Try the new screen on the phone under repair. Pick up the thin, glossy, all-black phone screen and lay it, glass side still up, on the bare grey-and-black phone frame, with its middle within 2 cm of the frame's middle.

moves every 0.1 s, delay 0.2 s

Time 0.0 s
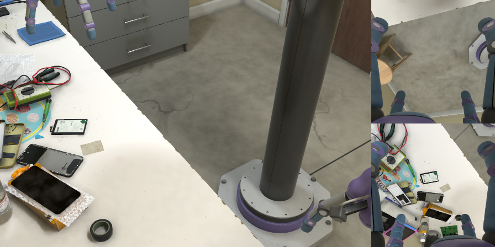C541 R428624494500600500557500418195t500390679i609500679m500609679r391500679 L582664352500600500409500541195t500610679i610500679m500390679r390500679

hold
Ri503500499r497500499
Ri513500494r487500494
Ri523500489r477500489
Ri526500486r474500486
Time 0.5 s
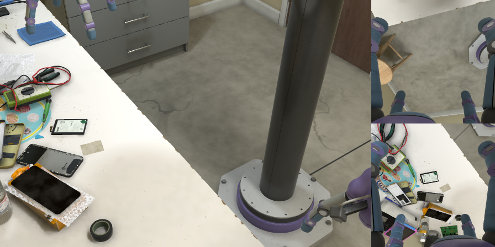C541 R428624494500600500557500418195t500390679i611500678m500609679r389500678 L582664352500600500409500541195t500610679i610500679m500390679r390500679

Ri521500486r479500486
Ri514500489r486500489
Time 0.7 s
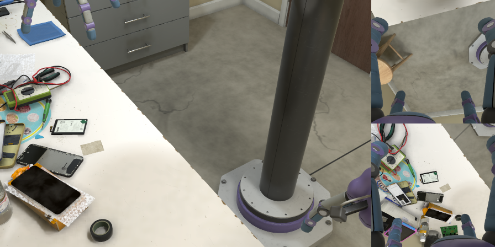C541 R428624494500600500557500418195t500390679i626500672m500609679r374500672 L582664352500600500409500541195t500610679i610500679m500390679r390500679

Ri509500492r491500492
hold
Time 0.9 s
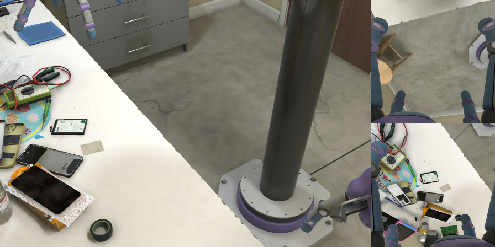C541 R428624494500600500557500418195t500390679i639500663m500609679r361500663 L582664352500600500409500541195t500610679i610500679m500390679r390500679

Rt500501500m500499500
R499503497498500499500t500512500m500488500
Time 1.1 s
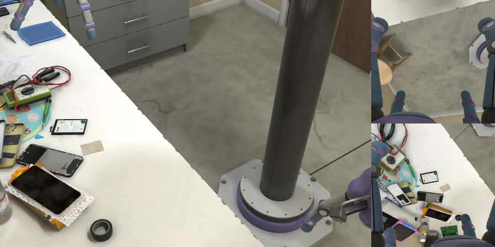C541 R428624494500600500557500418195t500390679i644500659m500609679r356500659 L582664352500600500409500541195t500610679i610500679m500390679r390500679

R498508493495500497500
R496515488490501494500t500510500m500489500
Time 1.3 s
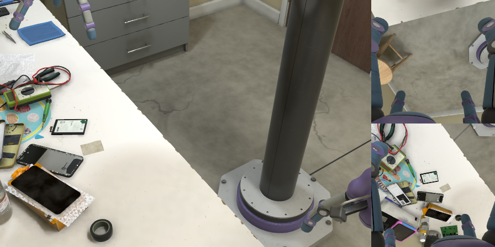C541 R428624494500600500557500418195t500391679i646500657m500608679r354500657 L582664352500600500409500541195t500610679i610500679m500390679r390500679

R495521483486503491500t500506499m500490499
R495525480484504490500t500505500m500489500
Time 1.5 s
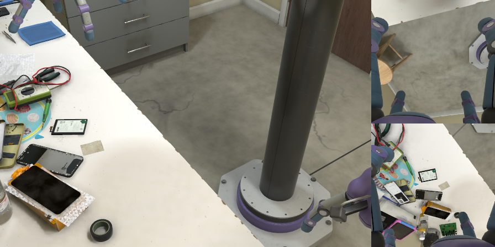C541 R428626492503600495557494418177t500402679i646500657m500598679r354500657 L582664352500600500409500541195t500610679i610500679m500390679r390500679

R495525479484504491500t500506500m500489500
R495524479484504491500t500507500m500488500
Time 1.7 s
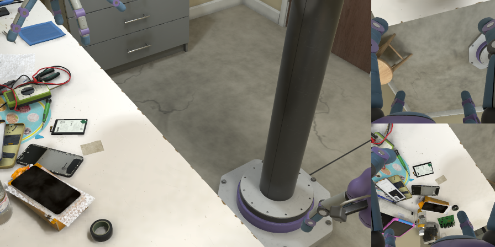C541 R427631488510598484554481418167t500405679i646500657m500592679r354500657 L582664352500600500409500541195t500610679i610500679m500390679r390500679

R495525478484505492500t500508500m500489500
R495526477484505492500t500508500m500489500
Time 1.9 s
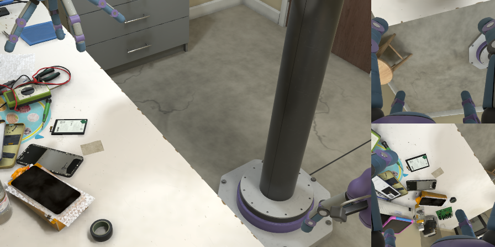C541 R426636483516595472550468419157t500409679i646500657m500585679r354500657 L582664352500600500409500541195t500610679i610500679m500390679r390500679

R495526476483504493500t500508500m500488500
R496526478482504494500t500508500m500488500
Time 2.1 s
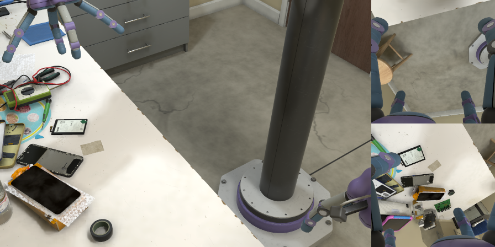C541 R425641478521590461544456422144t500414679i646500657m500578679r354500657 L582664352500600500409500541195t500610679i610500679m500390679r390500679

R496525481482505495500t500508500m500488500
R496523484481506496500t500508500m500488500
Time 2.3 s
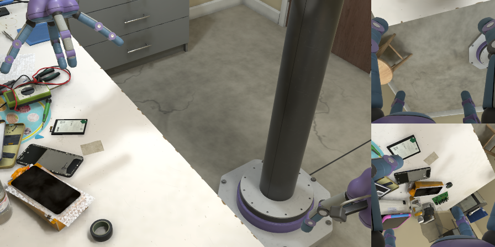C541 R424647473525583449540444427132t500419679i646500657m500571679r354500657 L582664352500600500409500541195t500610679i610500679m500390679r390500679

R498521486481506497500t500508500m500488500
R499518490482507499500t500511500m500488500
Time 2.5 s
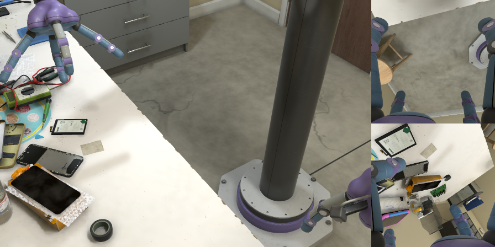C541 R424651469526574438535433434120t500424679i646500657m500564679r354500657 L582664352500600500409500541195t500610679i610500679m500390679r390500679

R501515493482508501500t500512500m500488500
R502513495483510502500t500512500m500487500
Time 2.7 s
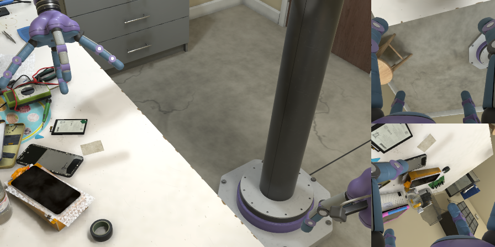C541 R424655465524564427531424443108t500430679i646500657m500557679r354500657 L582664352500600500409500541195t500610679i610500679m500390679r390500679

R504511496484512502500t500512500m500487500
R505509497486513503500t500512500m500494500
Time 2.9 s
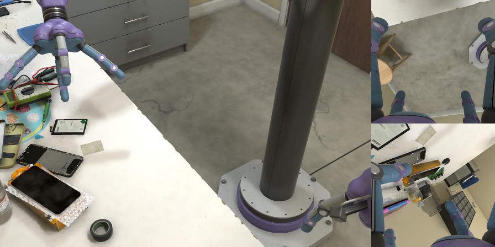C541 R424658464519555418528417451092t500438679i646500657m500550679r354500657 L582664352500600500409500541195t500610679i610500679m500390679r390500679

R506507498489514504500t500512500m500495500
R507506497492515504500t500512500
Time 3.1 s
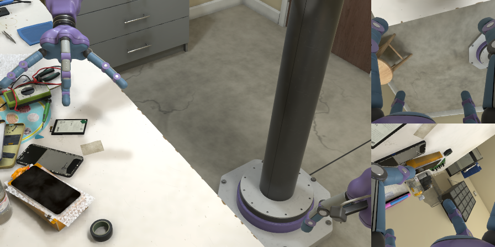C541 R424660463510545411525413459077t500445679i646500657m500542679r354500657 L582664352500600500409500541195t500610679i610500679m500390679r390500679

R508504495495515504500t500502499i500500501m500495498r500500501
R506501495497514503500t500504500m500499500
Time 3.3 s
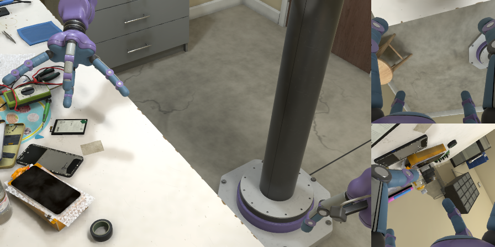C541 R425661462500538408524410463068t500453679i646500657m500540679r354500657 L582664352500600500409500541195t500610679i610500679m500390679r390500679

R504500496499510502500t500506498i498500502m500492497r502500502
R504501497500506501500t500514495i493500506m500483493r507500506
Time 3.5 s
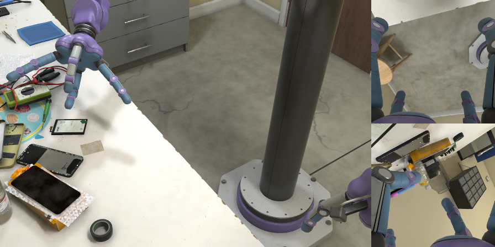C541 R426661461488535407522410463063t500456679i646500657m500538678r354500657 L582664352500600500409500541195t500610679i610500679m500390679r390500679

R505502497501505500500t500501500i500500499m500498500r501500500
R506503496502505500500t500504499i497500502m500494498r503500502
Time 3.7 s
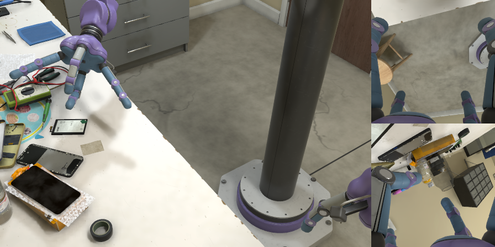C541 R427661460482535408521410462055t500460678i645500658m500535677r355500658 L582664352500600500409500541195t500610679i610500679m500390679r390500679

R504501495502505501500t500496503i504500497m500512504r496500497
R503500492503507501500m500509503
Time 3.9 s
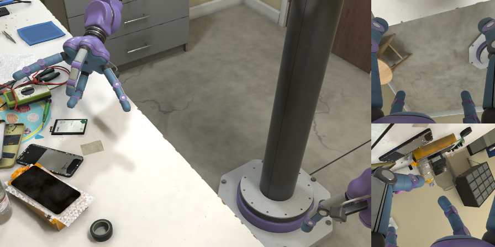C541 R428662460478535409520410460046t500464677i643500660m500529676r358500660 L582664352500600500409500541195t500610679i610500679m500390679r390500679

R504500488506509500500
R506501484508509499500
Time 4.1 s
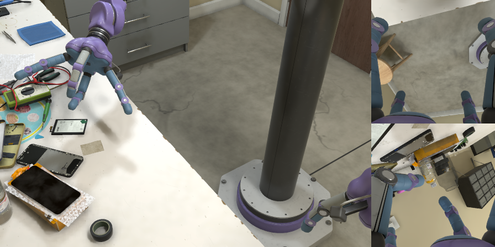C541 R428662458474537411519411458050t500463678i645500658m500533677r355500659 L582664352500600500409500541195t500610679i610500679m500390679r390500679

R507502480511508498500
R506503477514507497500
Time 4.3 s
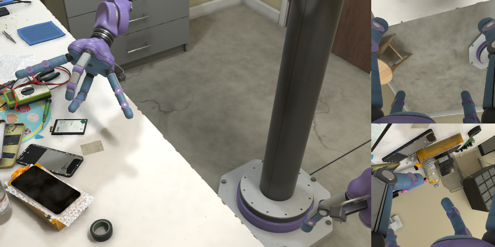C541 R429663456468541414516413453057t500462679i646500658m500538679r354500658 L582664352500600500409500541195t500610679i610500679m500390679r390500679

R506503474516504496500
R505504473517502495500
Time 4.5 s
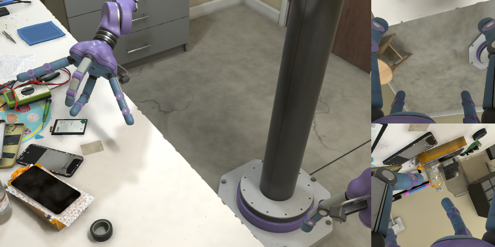C541 R430663451464549420511417445057t500462679i646500658m500538679r354500658 L582664352500600500409500541195t500610679i610500679m500390679r390500679

R505505472518500494500
R505505472519499494500
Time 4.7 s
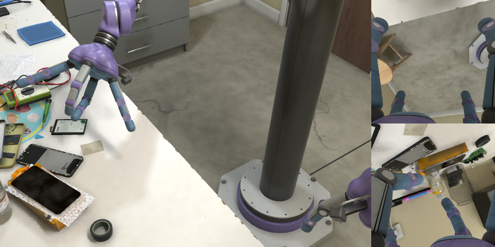C541 R431664446465559427507424435057t500462679i646500658m500538679r354500658 L582664352500600500409500541195t500610679i610500679m500390679r390500679

R504505472519498493500
R504506473519498493500
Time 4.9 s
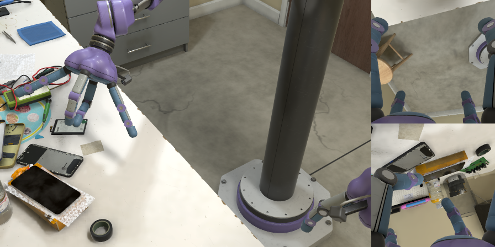C541 R432666440468569435505433426057t500462679i646500658m500538679r354500658 L582664352500600500409500541195t500610679i610500679m500390679r390500679

R504506475518497493500
R504506476518497493500
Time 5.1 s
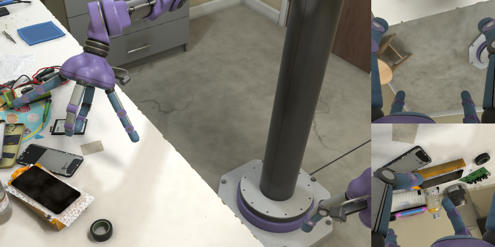C541 R434667434473579445503443418057t500462679i646500658m500538679r354500658 L582664352500600500409500541195t500610679i610500679m500390679r390500679

R504505477519497493500
R505504478519496493500
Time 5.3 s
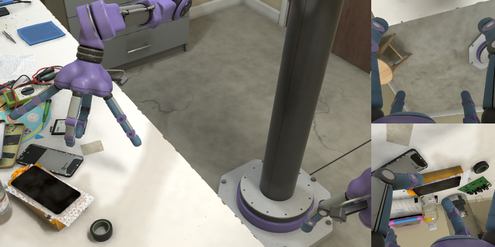C541 R435669429479587455503454411057t500462679i646500658m500538679r354500658 L582664352500600500409500541195t500610679i610500679m500390679r390500679

R505504480518496494500
R505504482518497494500
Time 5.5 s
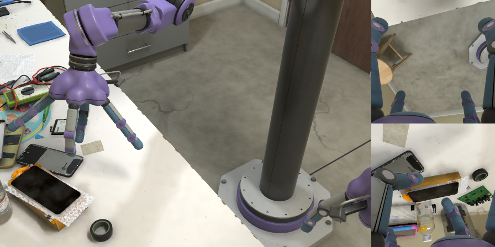C541 R436670425485593466503467406057t500462679i646500658m500538679r354500658 L582664352500600500409500541195t500610679i610500679m500390679r390500679

R506502484517497493500
R506500487515497494500
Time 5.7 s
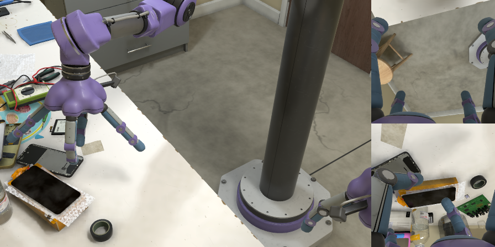C541 R437671421491597479505479402057t500462679i646500658m500538679r354500658 L582664352500600500409500541195t500610679i610500679m500390679r390500679

R505500492512498496500
R504500496508499498500
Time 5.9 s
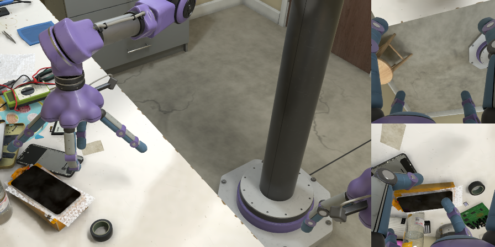C541 R439672418497599490506491401057t500462679i646500658m500538679r354500658 L582664352500600500409500541195t500610679i610500679m500390679r390500679

R502500499503499499500
hold
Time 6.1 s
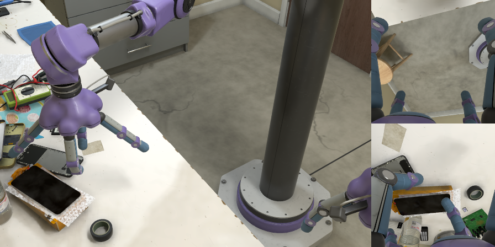C541 R440672417499600498508499400057t500462679i646500658m500538679r354500658 L582664352500600500409500541195t500610679i610500679m500390679r390500679

R500501501500500500500
hold
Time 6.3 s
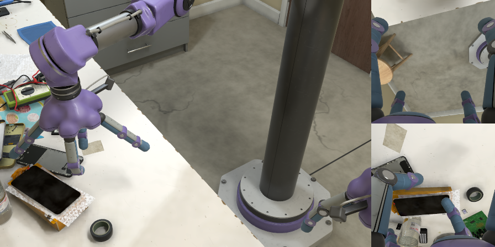C541 R440672417500600500509500400057t500462679i646500658m500538679r354500658 L582664352500600500409500541195t500610679i610500679m500390679r390500679

R500501500500499500500
R504504500500495500500
R508509500500490501500
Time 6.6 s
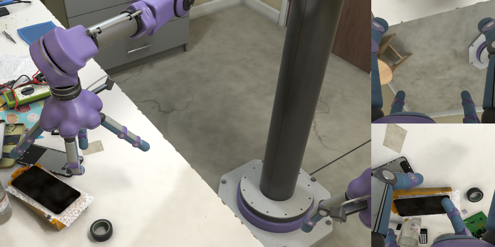C541 R440672417500600500508500400057t500462679i646500658m500538679r354500658 L582664352500600500409500541195t500610679i610500679m500390679r390500679

R511513501499486501500
R512516501499484502500
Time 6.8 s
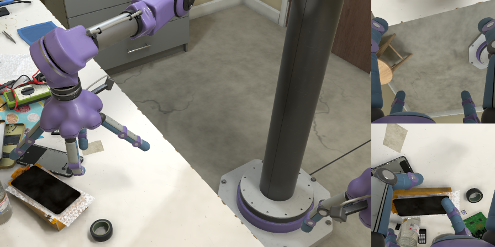C541 R441672417500600500511500401057t500462679i646500658m500538679r354500658 L582664352500600500409500541195t500610679i610500679m500390679r390500679

R512519501500483502500
R512521500500483501500
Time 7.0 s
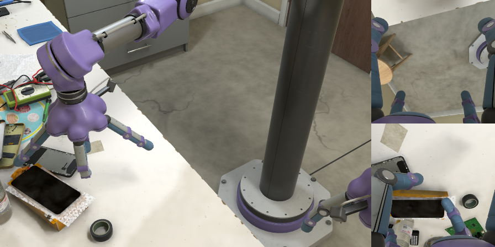C541 R443675417499600500522500402057t500462679i646500658m500538679r354500658 L582664352500600500409500541195t500610679i610500679m500390679r390500679

R510524499499487501500
R507524499499491501500
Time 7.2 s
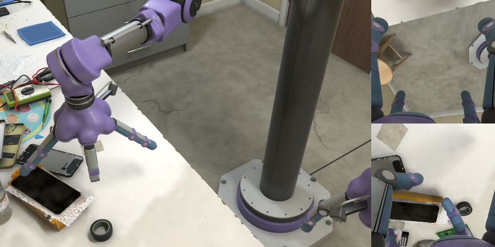C541 R446679417498600499534500406057t500462679i646500658m500538679r354500658 L582664352500600500409500541195t500610679i610500679m500390679r390500679

R503519499
R500511499500499500500
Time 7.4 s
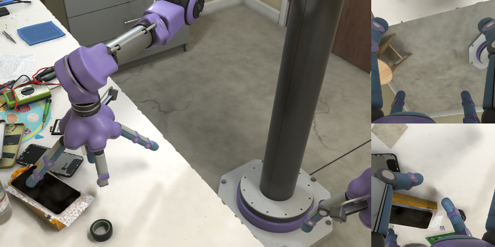C541 R448684417497600499544500410057t500462679i646500658m500538679r354500658 L582664352500600500409500541195t500610679i610500679m500390679r390500679

R500505502
R504502505500500500500r501500501
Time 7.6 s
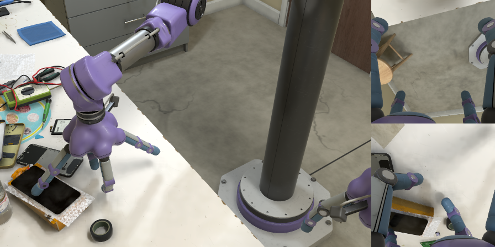C541 R449689417497600498547500412057t500462679i646500658m500538679r354500658 L582664352500600500409500541195t500610679i610500679m500390679r390500679

R507501510
R510501513r501500501
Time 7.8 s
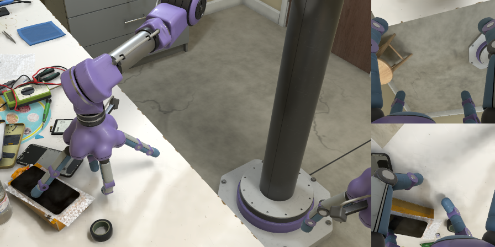C541 R449689417497600498547500412057t500462679i646500658m500538679r353500657 L582664352500600500409500541195t500610679i610500679m500390679r390500679

R512501516
R513501517
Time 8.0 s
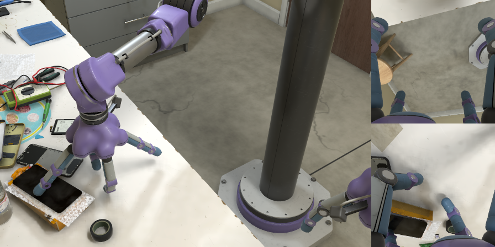C541 R450689418496600498547500412057t500461679i646500658m500538679r353500656 L582664352500600500409500541195t500610679i610500679m500390679r390500679

R512501516
R511500514
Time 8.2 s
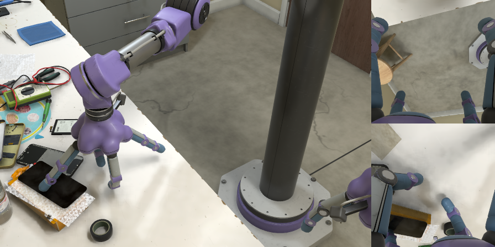C541 R453690422496600498547500412057t500461679i646500658m500538679r353500657 L582664352500600500409500541195t500610679i610500679m500390679r390500679

R508500510
R505501506
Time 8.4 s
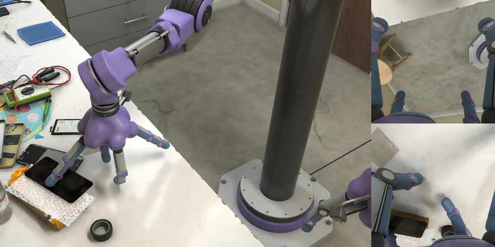C541 R455690425496600498547500412057t500461679i646500658m500538679r353500656 L582664352500600500409500541195t500610679i610500679m500390679r390500679

R502499503
R501498502r502500500
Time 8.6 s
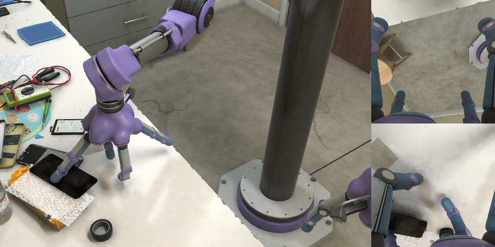C541 R457690428496600498547500412057t500461679i646500658m500538679r353500656 L582664352500600500409500541195t500610679i610500679m500390679r390500679

R500497501
R500497500r501500499
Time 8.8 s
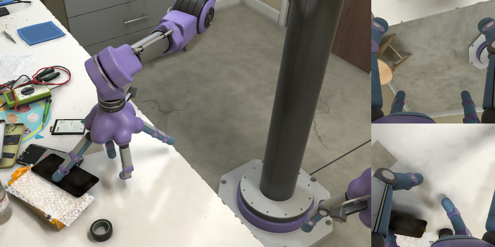C541 R458689428496600498547500412057t500461679i646500658m500538679r353500657 L582664352500600500409500541195t500610679i610500679m500390679r390500679

R500496500r501500500
R501496501
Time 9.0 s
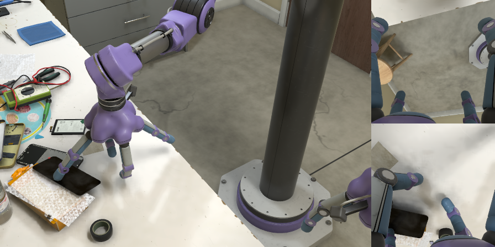C541 R458689429496600498547500412057t500461679i646500658m500538679r355500657 L582664352500600500409500541195t500610679i610500679m500390679r390500679

R501496501r498500498
R500496501r500500501
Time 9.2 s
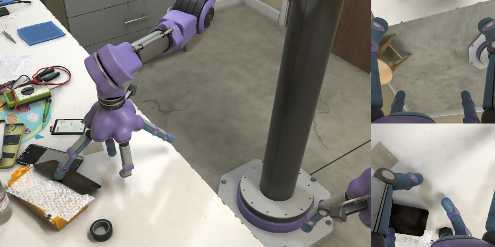C541 R458688429497600498547500412057t500461679i646500658m500538679r357500659 L582664352500600500409500541195t500610679i610500679m500390679r390500679

R500493501
R501491502
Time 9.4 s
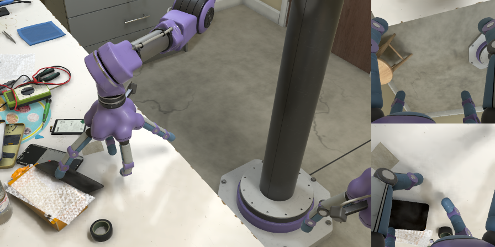C541 R458687429497600498547500412057t500461679i646500658m500538679r358500659 L582664352500600500409500541195t500610679i610500679m500390679r390500679

Rr499500500
Rr497500498
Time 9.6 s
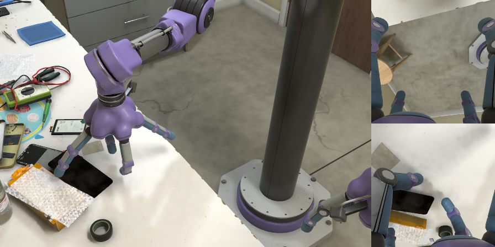C541 R458686429497600498547500412057t500461679i646500658m500538679r357500659 L582664352500600500409500541195t500610679i610500679m500390679r390500679

hold
hold
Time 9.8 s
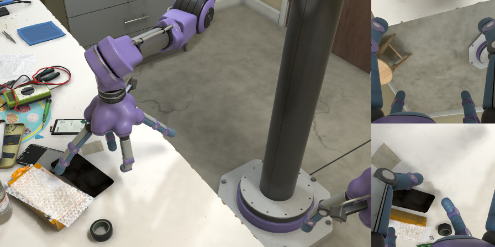C541 R459684429497600498547500412057t500461679i646500658m500538679r357500659 L582664352500600500409500541195t500610679i610500679m500390679r390500679

R506495506501500499500
R515490512502499497500
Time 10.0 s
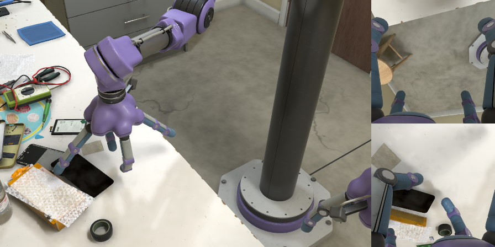C541 R459684429497600498547500412057t500461679i646500658m500538679r355500658 L582664352500600500409500541195t500610679i610500679m500390679r390500679

R528489514503498494500
R538493513505498490500
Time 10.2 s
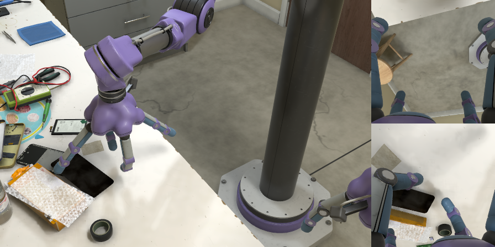C541 R459684430497600499547500412057t500461679i646500658m500538679r354500658 L582664352500600500409500541195t500610679i610500679m500390679r390500679

R541505508507498488500
R535516503507498489500
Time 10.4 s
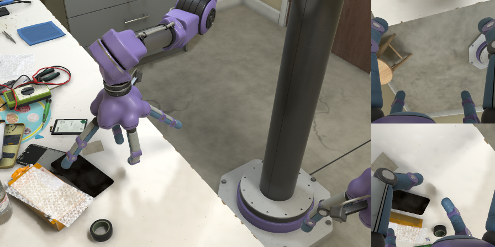C541 R465681434501600500548500412057t500461679i646500658m500538679r354500658 L582664352500600500409500541195t500610679i610500679m500390679r390500679

R521520499505498492500
R508517498
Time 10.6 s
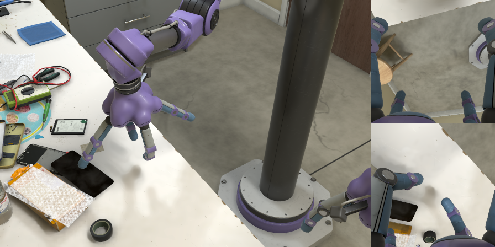C541 R474681436509599505550500413057t500461679i646500658m500538679r354500658 L582664352500600500409500541195t500610679i610500679m500390679r390500679

R501513498
R501510499
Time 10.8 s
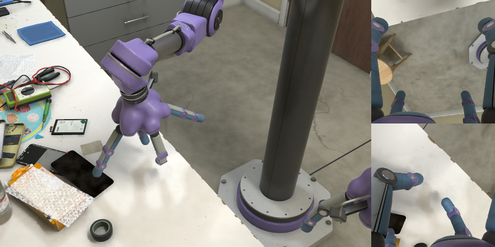C541 R479686436515598509551500414057t500461679i646500658m500538679r354500658 L582664352500600500409500541195t500610679i610500679m500390679r390500679

R500506500
R500504501
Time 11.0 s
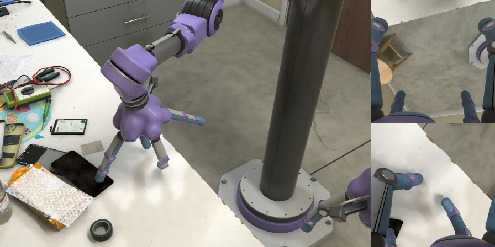C541 R480689435516598510551500414057t500461679i646500658m500538679r354500658 L582664352500600500409500541195t500610679i610500679m500390679r390500679

R501502503
R502501506
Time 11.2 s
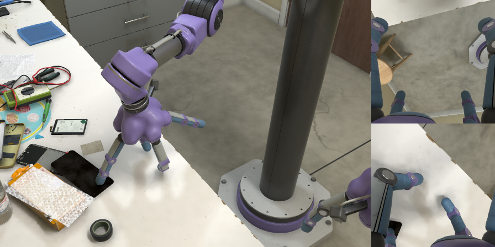C541 R480690435516598509551500414057t500461679i646500658m500538679r354500658 L582664352500600500409500541195t500610679i610500679m500390679r390500679

R504501510
R505501514
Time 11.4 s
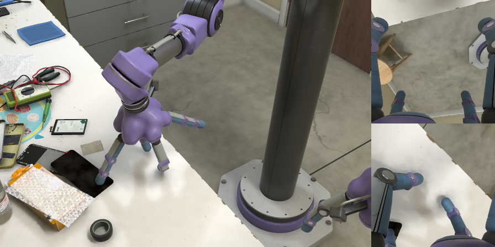C541 R480691436515598509551500414057t500461679i646500658m500538679r354500657 L582664352500600500409500541195t500610679i610500679m500390679r390500679

R505501516501500499500
R505501515
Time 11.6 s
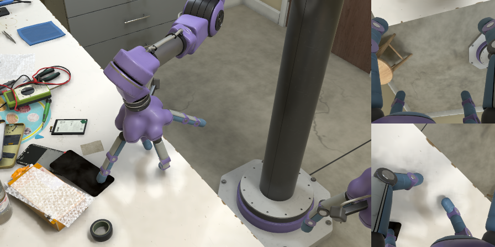C541 R481691438515598509551500414057t500461679i646500658m500538679r354500657 L582664352500600500409500541195t500610679i610500679m500390679r390500679

R504500511
R503500508
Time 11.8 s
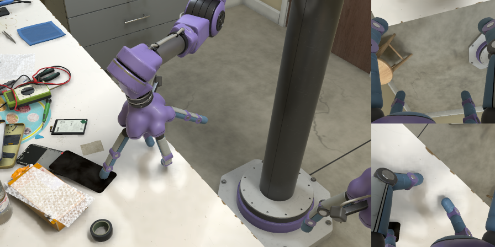C541 R482691441515598509551500414057t500461679i646500658m500538679r353500657 L582664352500600500409500541195t500610679i610500679m500390679r390500679

R501497504
R499492501501501499500r502499502
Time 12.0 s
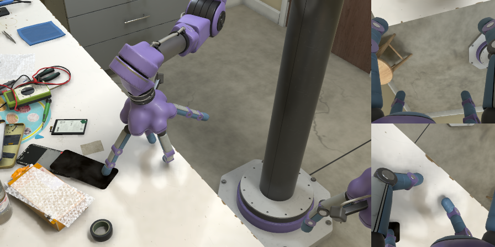C541 R483691444516598509551500414057t500461679i646500658m500538679r353500657 L582664352500600500409500541195t500610679i610500679m500390679r390500679

R494482496500506501500r501500501
R488475492500511503500
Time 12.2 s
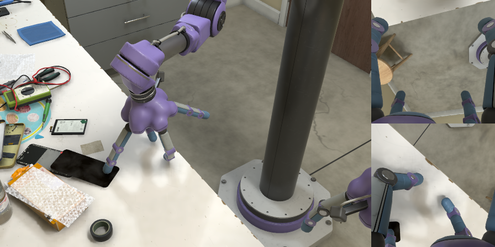C541 R483690445516598509551500414057t500461679i646500658m500538679r353500657 L582664352500600500409500541195t500610679i610500679m500390679r390500679

R484477489500514504500
R481484487500516504500
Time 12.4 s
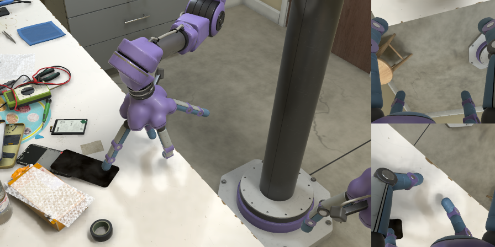C541 R482687444516598509548500412057t500461679i646500658m500538679r355500658 L582664352500600500409500541195t500610679i610500679m500390679r390500679

R480490487500518504500
R479491487500518505500
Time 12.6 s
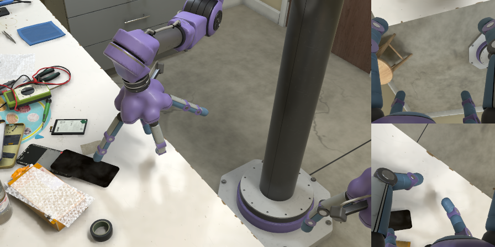C541 R479681442514599507539501408057t500461679i646500658m500538679r355500658 L582664352500600500409500541195t500610679i610500679m500390679r390500679

R480493487499517505500
R480495487499517505500
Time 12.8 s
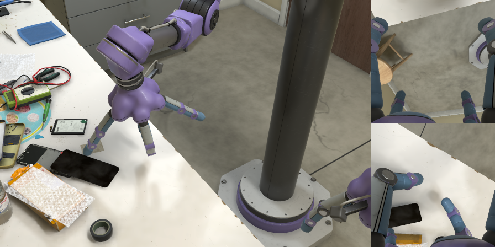C541 R474679439512599506526503403057t500461679i646500658m500538679r355500658 L582664352500600500409500541195t500610679i610500679m500390679r390500679

R480497487499518505500
R480498487499518505500
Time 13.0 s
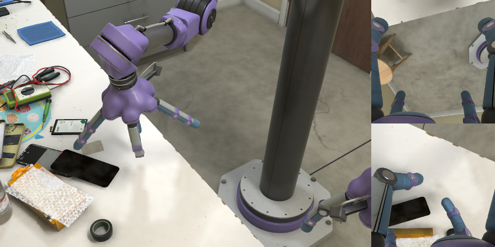C541 R470678436509600504513503401057t500461679i646500658m500538679r355500658 L582664352500600500409500541195t500610679i610500679m500390679r390500679

R480498487499517505500
R480500487500517505500
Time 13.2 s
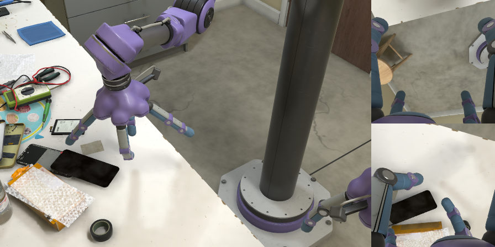C541 R465677433506600503500503400057t500461679i646500658m500538679r355500658 L582664352500600500409500541195t500610679i610500679m500390679r390500679

R480503486500517506500
R480505486499517506500
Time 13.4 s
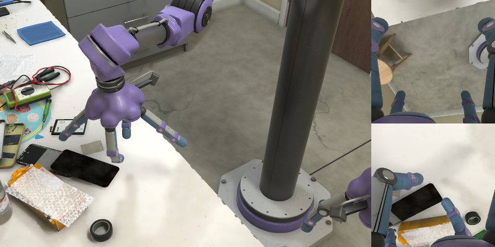C541 R461677431503600502486503401057t500461679i646500658m500538679r355500658 L582664352500600500409500541195t500610679i610500679m500390679r390500679

R484508489499513504500
R489510492499509503500
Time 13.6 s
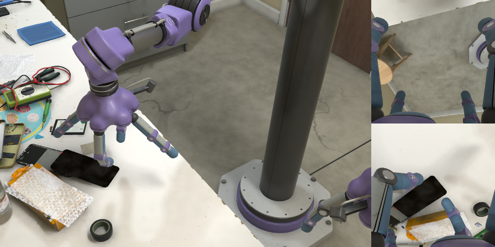C541 R456677428499600503473503404057t500461679i646500658m500538679r355500658 L582664352500600500409500541195t500610679i610500679m500390679r390500679

R494507496499505502500
R499503499
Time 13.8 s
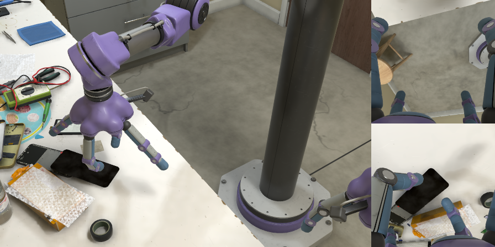C541 R452679425497600503463501407057t500461679i646500658m500538679r355500658 L582664352500600500409500541195t500610679i610500679m500390679r390500679

hold
hold
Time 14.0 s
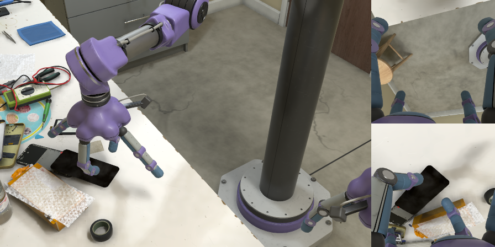C541 R451681424496600503459501409057t500461679i646500658m500538679r355500658 L582664352500600500409500541195t500610679i610500679m500390679r390500679

R500500500
R500501500
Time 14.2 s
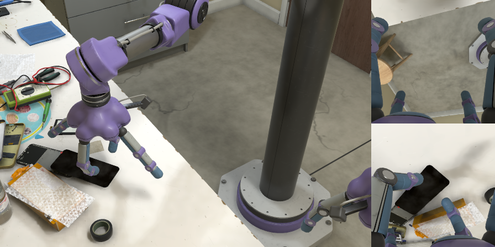C541 R451681424495600502459500409057t500461679i646500658m500538679r355500658 L582664352500600500409500541195t500610679i610500679m500390679r390500679

R500509499500497501500
R500518497501495501500
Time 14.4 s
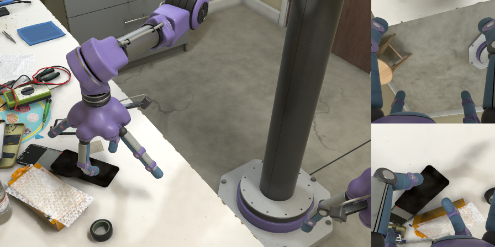C541 R451681424495600502459500409057t500461679i646500658m500538679r355500658 L582664352500600500409500541195t500610679i610500679m500390679r390500679

R500522498501495501500
R500520498500497501500
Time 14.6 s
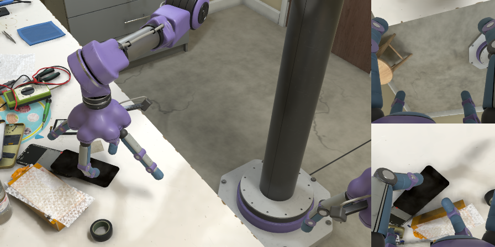C541 R451683424494600502462500408057t500461679i646500658m500538679r355500658 L582664352500600500409500541195t500610679i610500679m500390679r390500679

R500515500
R500509500
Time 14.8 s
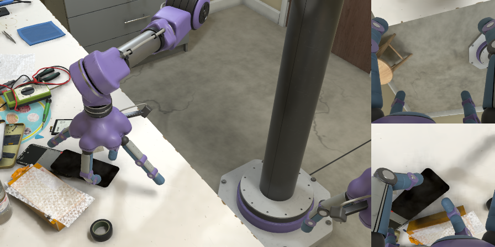C541 R451688423494600503465501406057t500461679i646500658m500538679r355500658 L582664352500600500409500541195t500610679i610500679m500390679r390500679

R500505500
R500503500
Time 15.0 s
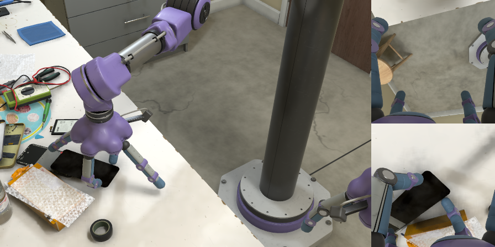C541 R451691423494600503465500406057t500461679i646500658m500538679r355500658 L582664352500600500409500541195t500610679i610500679m500390679r390500679

R500502500
hold
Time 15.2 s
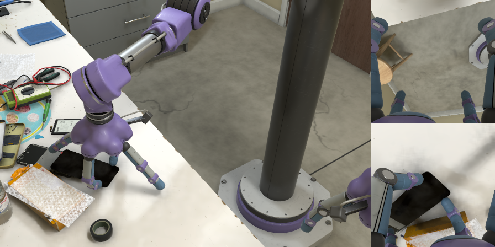C541 R451692423494600503465500406057t500461679i646500658m500538679r355500658 L582664352500600500409500541195t500610679i610500679m500390679r390500679

hold
Rt500501499m500498499
Rt500504499i498500502m500493498r503500503
Rt500506498i493500506m500491497r508500506
Ri490500508
R500500500i491500507r508500506
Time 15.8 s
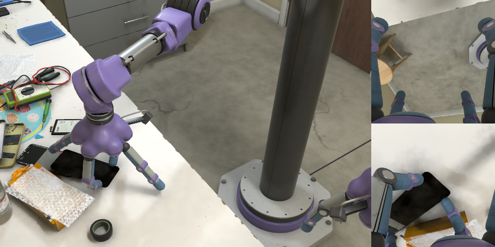C541 R451692423494600502465500406054t500463678i646500658m500537678r355500658 L582664352500600500409500541195t500610679i610500679m500390679r390500679

R500498500i492500506r508500506
R500494500i492500506r508500505
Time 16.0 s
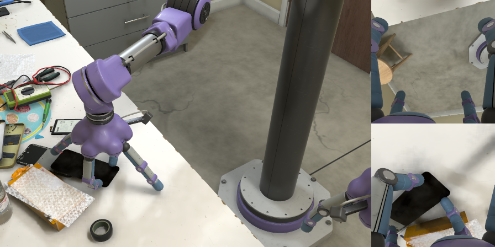C541 R451692423493600503465500406053t500463678i640500663m500536678r361500663 L582664352500600500409500541195t500610679i610500679m500390679r390500679

R500491500i492500505r508500505
R501489499i493500504r508500505
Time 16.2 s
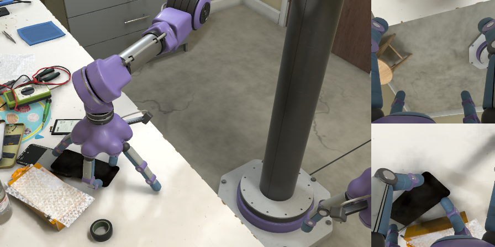C541 R451692423494600503465500406053t500463678i635500666m500536678r365500666 L582664352500600500409500541195t500610679i610500679m500390679r390500679

R501486499r508500505
R501488500i494500503r509500505
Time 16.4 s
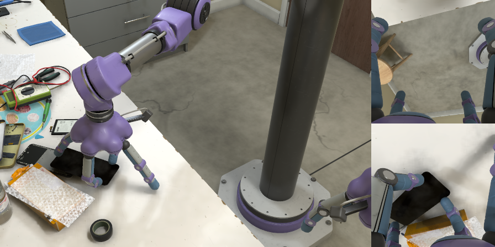C541 R451690423493600503465500406053t500463678i630500670m500536678r371500670 L582664352500600500409500541195t500610679i610500679m500390679r390500679

R500494500i493500503r508500504
hold
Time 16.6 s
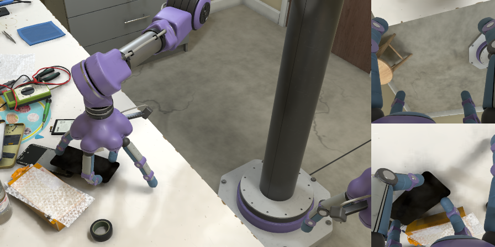C541 R451687423493600502465500406053t500463678i626500672m500536678r375500673 L582664352500600500409500541195t500610679i610500679m500390679r390500679

Ri494500503r504500502
hold
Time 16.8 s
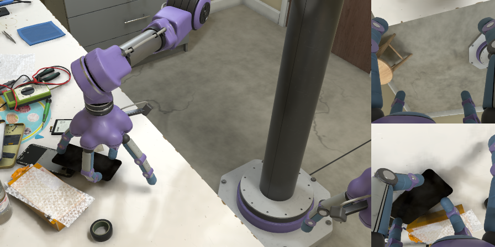C541 R451685423494600502465500406053t500463678i622500674m500536678r380500675 L582664352500600500409500541195t500610679i610500679m500390679r390500679

R497499502
R490498505498499499500
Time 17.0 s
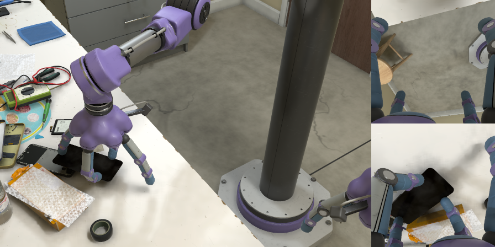C541 R451685423494600503465500406053t500463678i619500675m500536678r383500676 L582664352500600500409500541195t500610679i610500679m500390679r390500679

R481497510497499498500
R472497515497499498500
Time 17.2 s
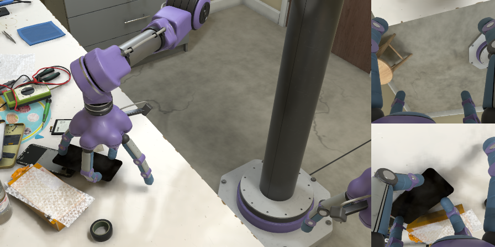C541 R451685423494600503465500406053t500463678i617500677m500536678r384500677 L582664352500600500409500541195t500610679i610500679m500390679r390500679

R468497516497499498500
R466498516497499498500
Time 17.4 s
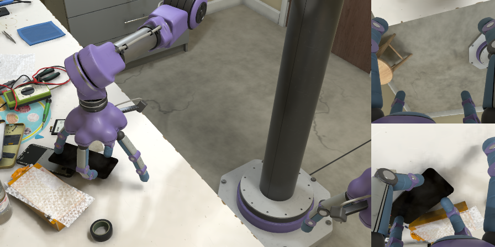C541 R447685425495600500466499406053t500463678i616500677m500536678r384500677 L582664352500600500409500541195t500610679i610500679m500390679r390500679

R466501515497499498500
R467505512
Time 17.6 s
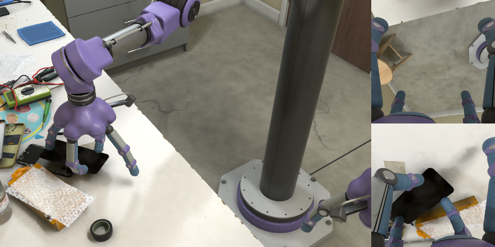C541 R440684428496600498467497406053t500463678i616500677m500536678r384500677 L582664352500600500409500541195t500610679i610500679m500390679r390500679

R474508509
R485510504
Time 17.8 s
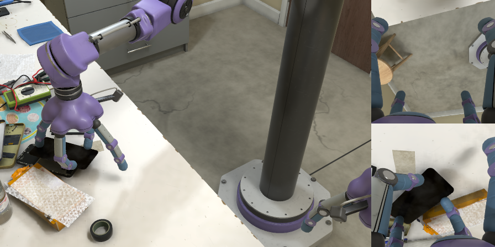C541 R433684432498600496467496406053t500463678i616500677m500536678r384500677 L582664352500600500409500541195t500610679i610500679m500390679r390500679

R493509501
R498507499
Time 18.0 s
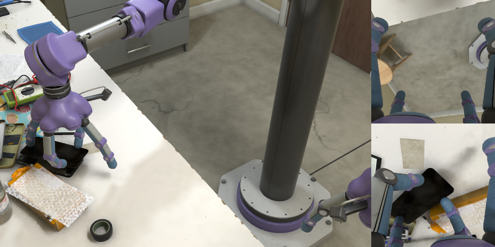C541 R427686434499600496467495406053t500463678i616500677m500536678r384500677 L582664352500600500409500541195t500610679i610500679m500390679r390500679

R500506499
R500505500
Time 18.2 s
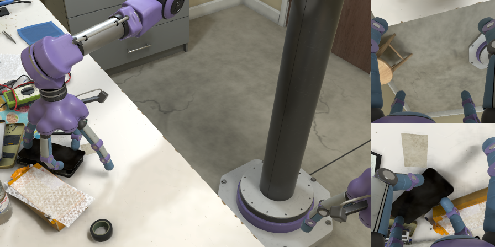C541 R425688434499600496467495406053t500463678i616500677m500536678r384500677 L582664352500600500409500541195t500610679i610500679m500390679r390500679

R500503501
hold
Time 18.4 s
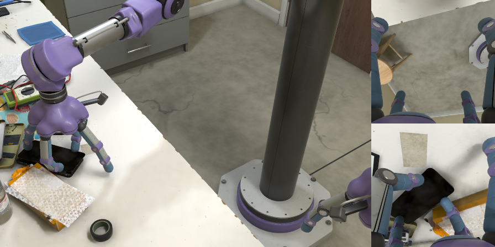C541 R425689434498600496467495406053t500463678i616500677m500536678r384500677 L582664352500600500409500541195t500610679i610500679m500390679r390500679

R500501500
hold
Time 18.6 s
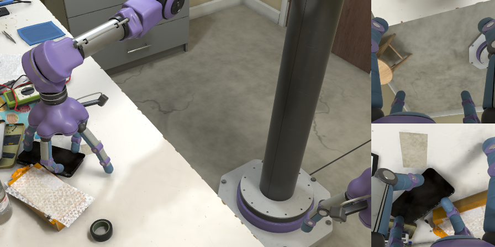C541 R425690434498600495467495406053t500463678i616500677m500536678r384500677 L582664352500600500409500541195t500610679i610500679m500390679r390500679

R500501500499500500500
hold
hold
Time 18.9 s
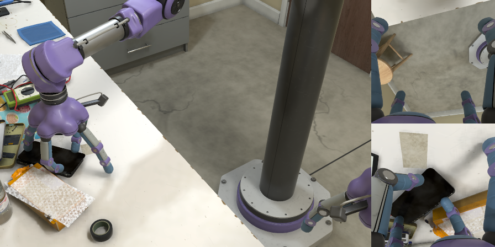C541 R425690434498600496467495406053t500463678i616500677m500536678r384500677 L582664352500600500409500541195t500610679i610500679m500390679r390500679

Rt500503499i502500499m500494498r497500498
Rt500499500i514500492m500500499r486500492
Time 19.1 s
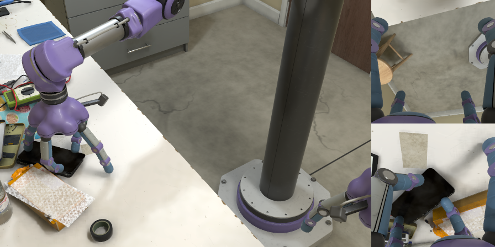C541 R425690434498600495467495406053t500464678i616500677m500536678r384500677 L582664352500600500409500541195t500610679i610500679m500390679r390500679

Rt500494500i517500490m500506500r476500485
Rt500493501i521500487m500508501r479500487
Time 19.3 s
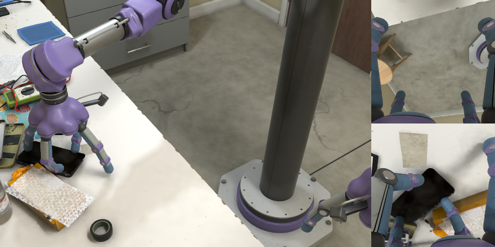C541 R425690434498600495467495406053t500464678i617500676m500536678r383500676 L582664352500600500409500541195t500610679i610500679m500390679r390500679

Rt500492501i519500486m500508501r485500490
Rt500495502i513500490m500504501r490500492
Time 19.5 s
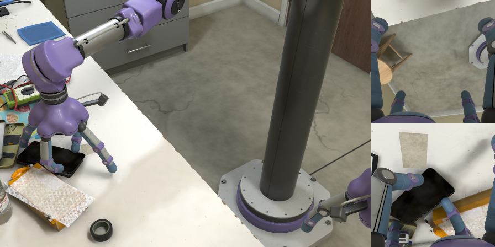C541 R425690434498600495467495406058t500461678i630500669m500538678r367500667 L582664352500600500409500541195t500610679i610500679m500390679r390500679

R500500500t500496501
R500500501r498500498
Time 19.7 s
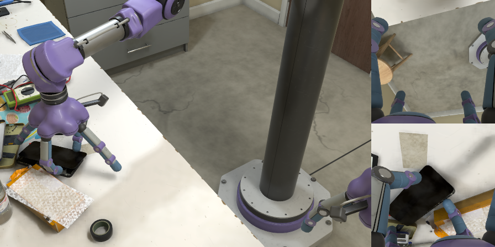C541 R425690434498600495467495406067t500456678i642500661m500543679r358500661 L582664352500600500409500541195t500610679i610500679m500390679r390500679

R501501502t500499500r497500497
Rr496500496
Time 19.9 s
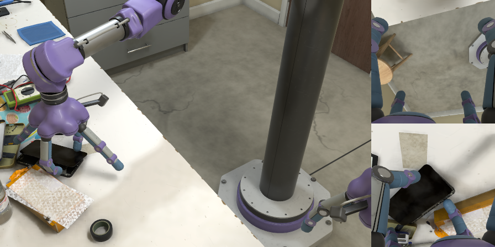C541 R425690434498600495467494406070t500454679i646500658m500544679r357500660 L582664352500600500409500541195t500610679i610500679m500390679r390500679

R500498501t500501500
R500495501t500502500
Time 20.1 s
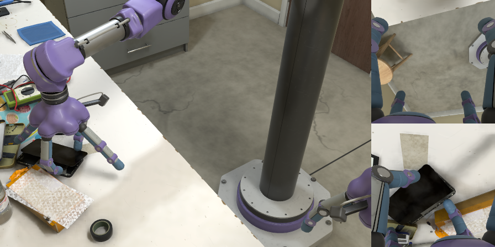C541 R425691434498600495467494406071t500454679i646500657m500544679r357500660 L582664352500600500409500541195t500610679i610500679m500390679r390500679

R500488501
R501480500t500502500r497500497
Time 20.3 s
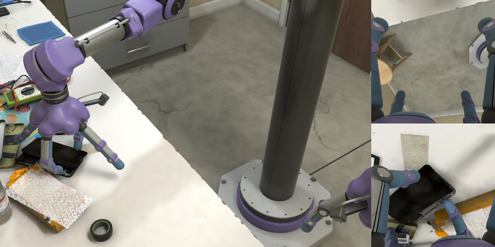C541 R425690435498600495467494406070t500454679i646500657m500544679r357500660 L582664352500600500409500541195t500610679i610500679m500390679r390500679

R501470502
R503462507r496500496
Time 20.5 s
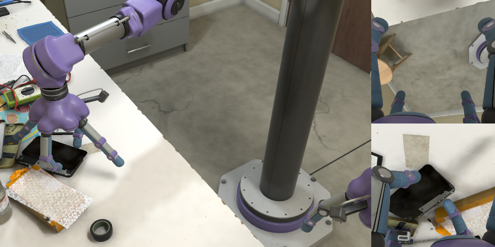C541 R425687435498600495467494406069t500456679i646500657m500544679r357500660 L582664352500600500409500541195t500610679i610500679m500390679r390500679

R503461511
R503467512r497500497
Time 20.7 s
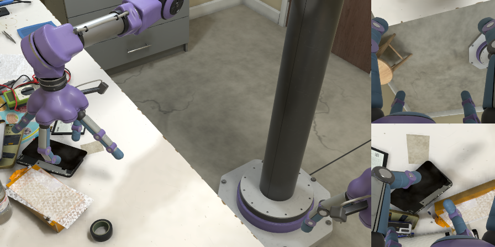C541 R426680435498600494467494406068t500456679i646500657m500544679r357500661 L582664352500600500409500541195t500610679i610500679m500390679r390500679

R502478508501500499500
R501491504
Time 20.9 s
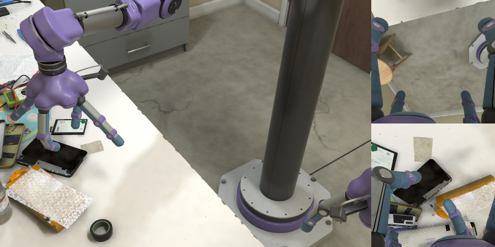C541 R427671438497600494467494406068t500457679i646500657m500544679r357500661 L582664352500600500409500541195t500610679i610500679m500390679r390500679

R500498501r497500497
hold
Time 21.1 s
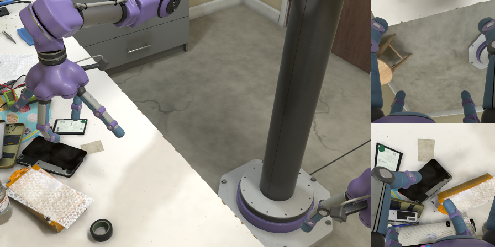C541 R427668439498600494467494406068t500457679i646500657m500544679r358500661 L582664352500600500409500541195t500610679i610500679m500390679r390500679

R500500500r497500497
R496507503497500501500r497500497
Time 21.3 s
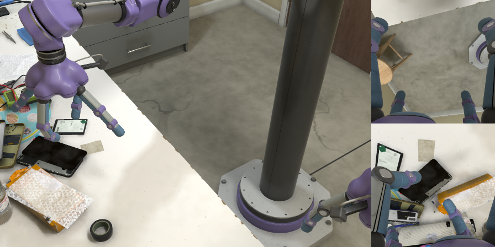C541 R427667439498600495467495406068t500457679i646500657m500544679r359500662 L582664352500600500409500541195t500610679i610500679m500390679r390500679

R488519508491499503500r497500497
R481529514487499504500r497500497
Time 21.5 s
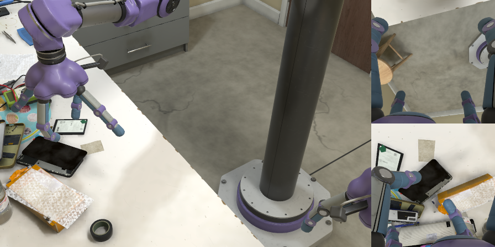C541 R427668439498600494467494406068t500457679i646500657m500544679r360500663 L582664352500600500409500541195t500610679i610500679m500390679r390500679

R478534516485499505500r497500497
R480533514485498505500r497500497
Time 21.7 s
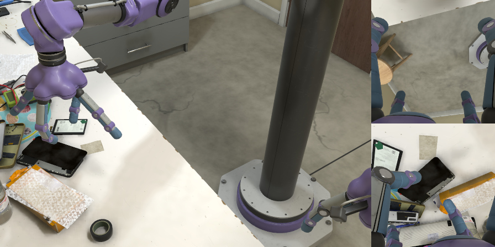C541 R424673441496599487468486406068t500457679i646500657m500544679r361500664 L582664352500600500409500541195t500610679i610500679m500390679r390500679

R484530511488498504500r496500496
R488521505491499503500
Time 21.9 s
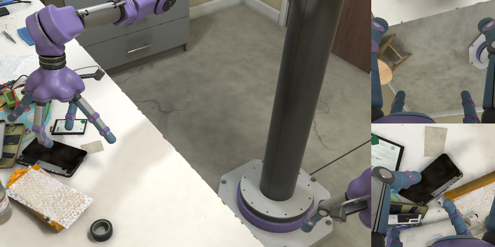C541 R419680444492597477469476408068t500457679i646500657m500544679r362500665 L582664352500600500409500541195t500610679i610500679m500390679r390500679

R493512498493500502500r494500495
R495504493493500502500
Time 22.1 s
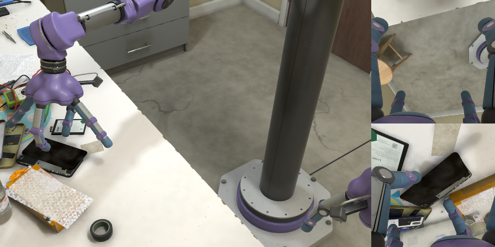C541 R416686446491595470471468410068t500457679i646500657m500544679r363500665 L582664352500600500409500541195t500610679i610500679m500390679r390500679

R495500490493500502500
R494499491494500502500r495500496
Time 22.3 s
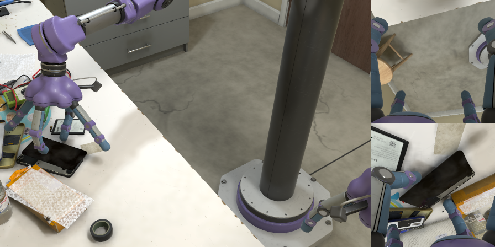C541 R415687445489593465472464411068t500457679i646500657m500544679r362500665 L582664352500600500409500541195t500610679i610500679m500390679r390500679

R495499492495500502500r495500496
R497499494496500502500r495500496
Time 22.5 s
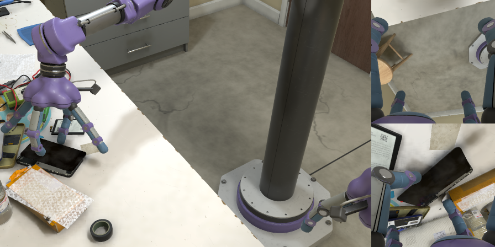C541 R413687443488591461472459413068t500457679i646500657m500544679r361500663 L582664352500600500409500541195t500610679i610500679m500390679r390500679

Rr496500496
Rr497500497
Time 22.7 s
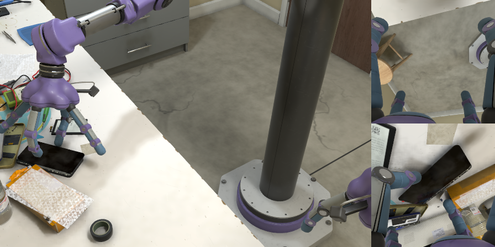C541 R412687441487590458473456414068t500457679i646500657m500544679r358500661 L582664352500600500409500541195t500610679i610500679m500390679r390500679

hold
hold
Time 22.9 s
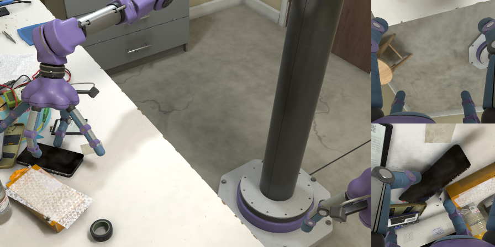C541 R412687441486589457473455415068t500457679i646500657m500544679r356500659 L582664352500600500409500541195t500610679i610500679m500390679r390500679

R500499502
R501497505
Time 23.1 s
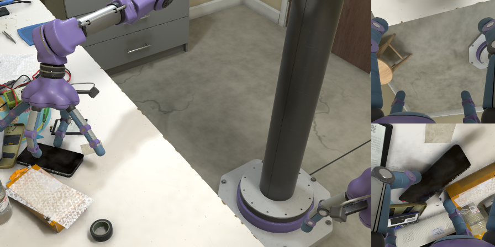C541 R412687441486589457473455415068t500457679i646500657m500544679r354500658 L582664352500600500409500541195t500610679i610500679m500390679r390500679

R502491506
R502483506
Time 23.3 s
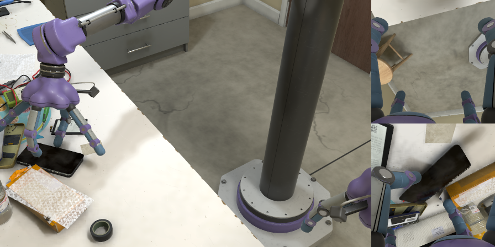C541 R412687441486589457473455415068t500457679i646500657m500544679r354500658 L582664352500600500409500541195t500610679i610500679m500390679r390500679

R501474505
R502468504
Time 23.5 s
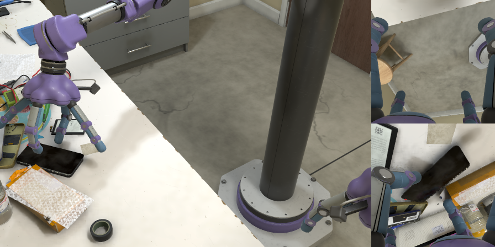C541 R413684442486589457473454415068t500457679i646500657m500544679r354500658 L582664352500600500409500541195t500610679i610500679m500390679r390500679

R501469503
R500476502
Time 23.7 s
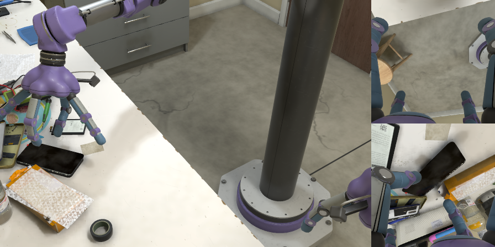C541 R413678444486589457473454415068t500457679i646500657m500544679r354500658 L582664352500600500409500541195t500610679i610500679m500390679r390500679

R500487500
R500495499
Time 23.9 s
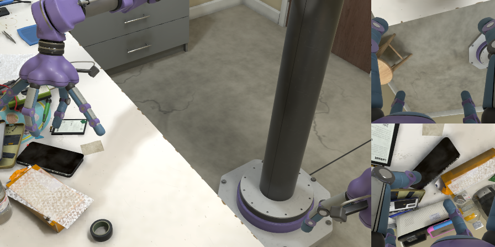C541 R413672444486589457473454415068t500457679i646500657m500544679r354500658 L582664352500600500409500541195t500610679i610500679m500390679r390500679

hold
hold
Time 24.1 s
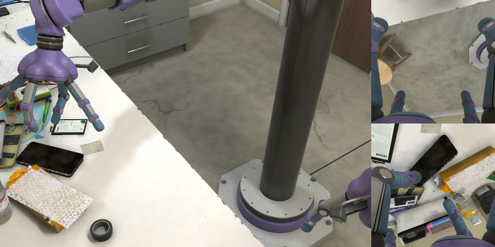C541 R413669444486589457473455415068t500457679i646500657m500544679r354500658 L582664352500600500409500541195t500610679i610500679m500390679r390500679

hold
hold
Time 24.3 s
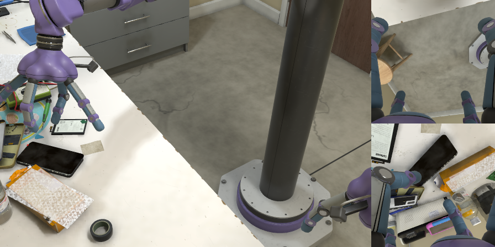C541 R413669444486589457473455415068t500457679i646500657m500544679r354500658 L582664352500600500409500541195t500610679i610500679m500390679r390500679

hold
hold
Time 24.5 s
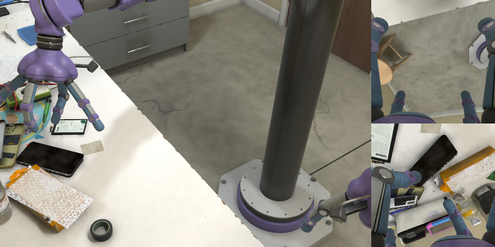C541 R413669444486589457473455415068t500457679i646500657m500544679r354500658 L582664352500600500409500541195t500610679i610500679m500390679r390500679

hold
hold
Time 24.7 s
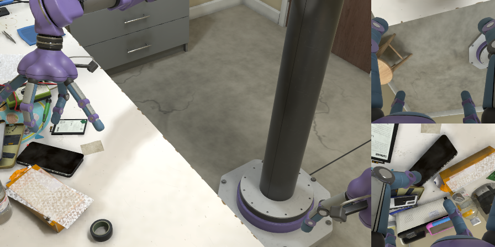C541 R413669444486589457473455415068t500457679i646500657m500544679r354500658 L582664352500600500409500541195t500610679i610500679m500390679r390500679

hold
hold
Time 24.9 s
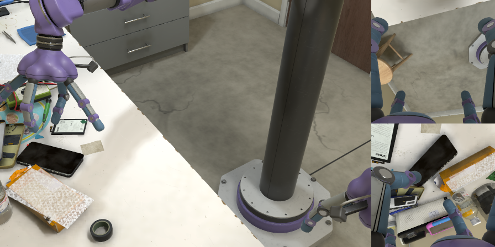C541 R413669444486589457473455415068t500457679i646500657m500544679r354500658 L582664352500600500409500541195t500610679i610500679m500390679r390500679

done
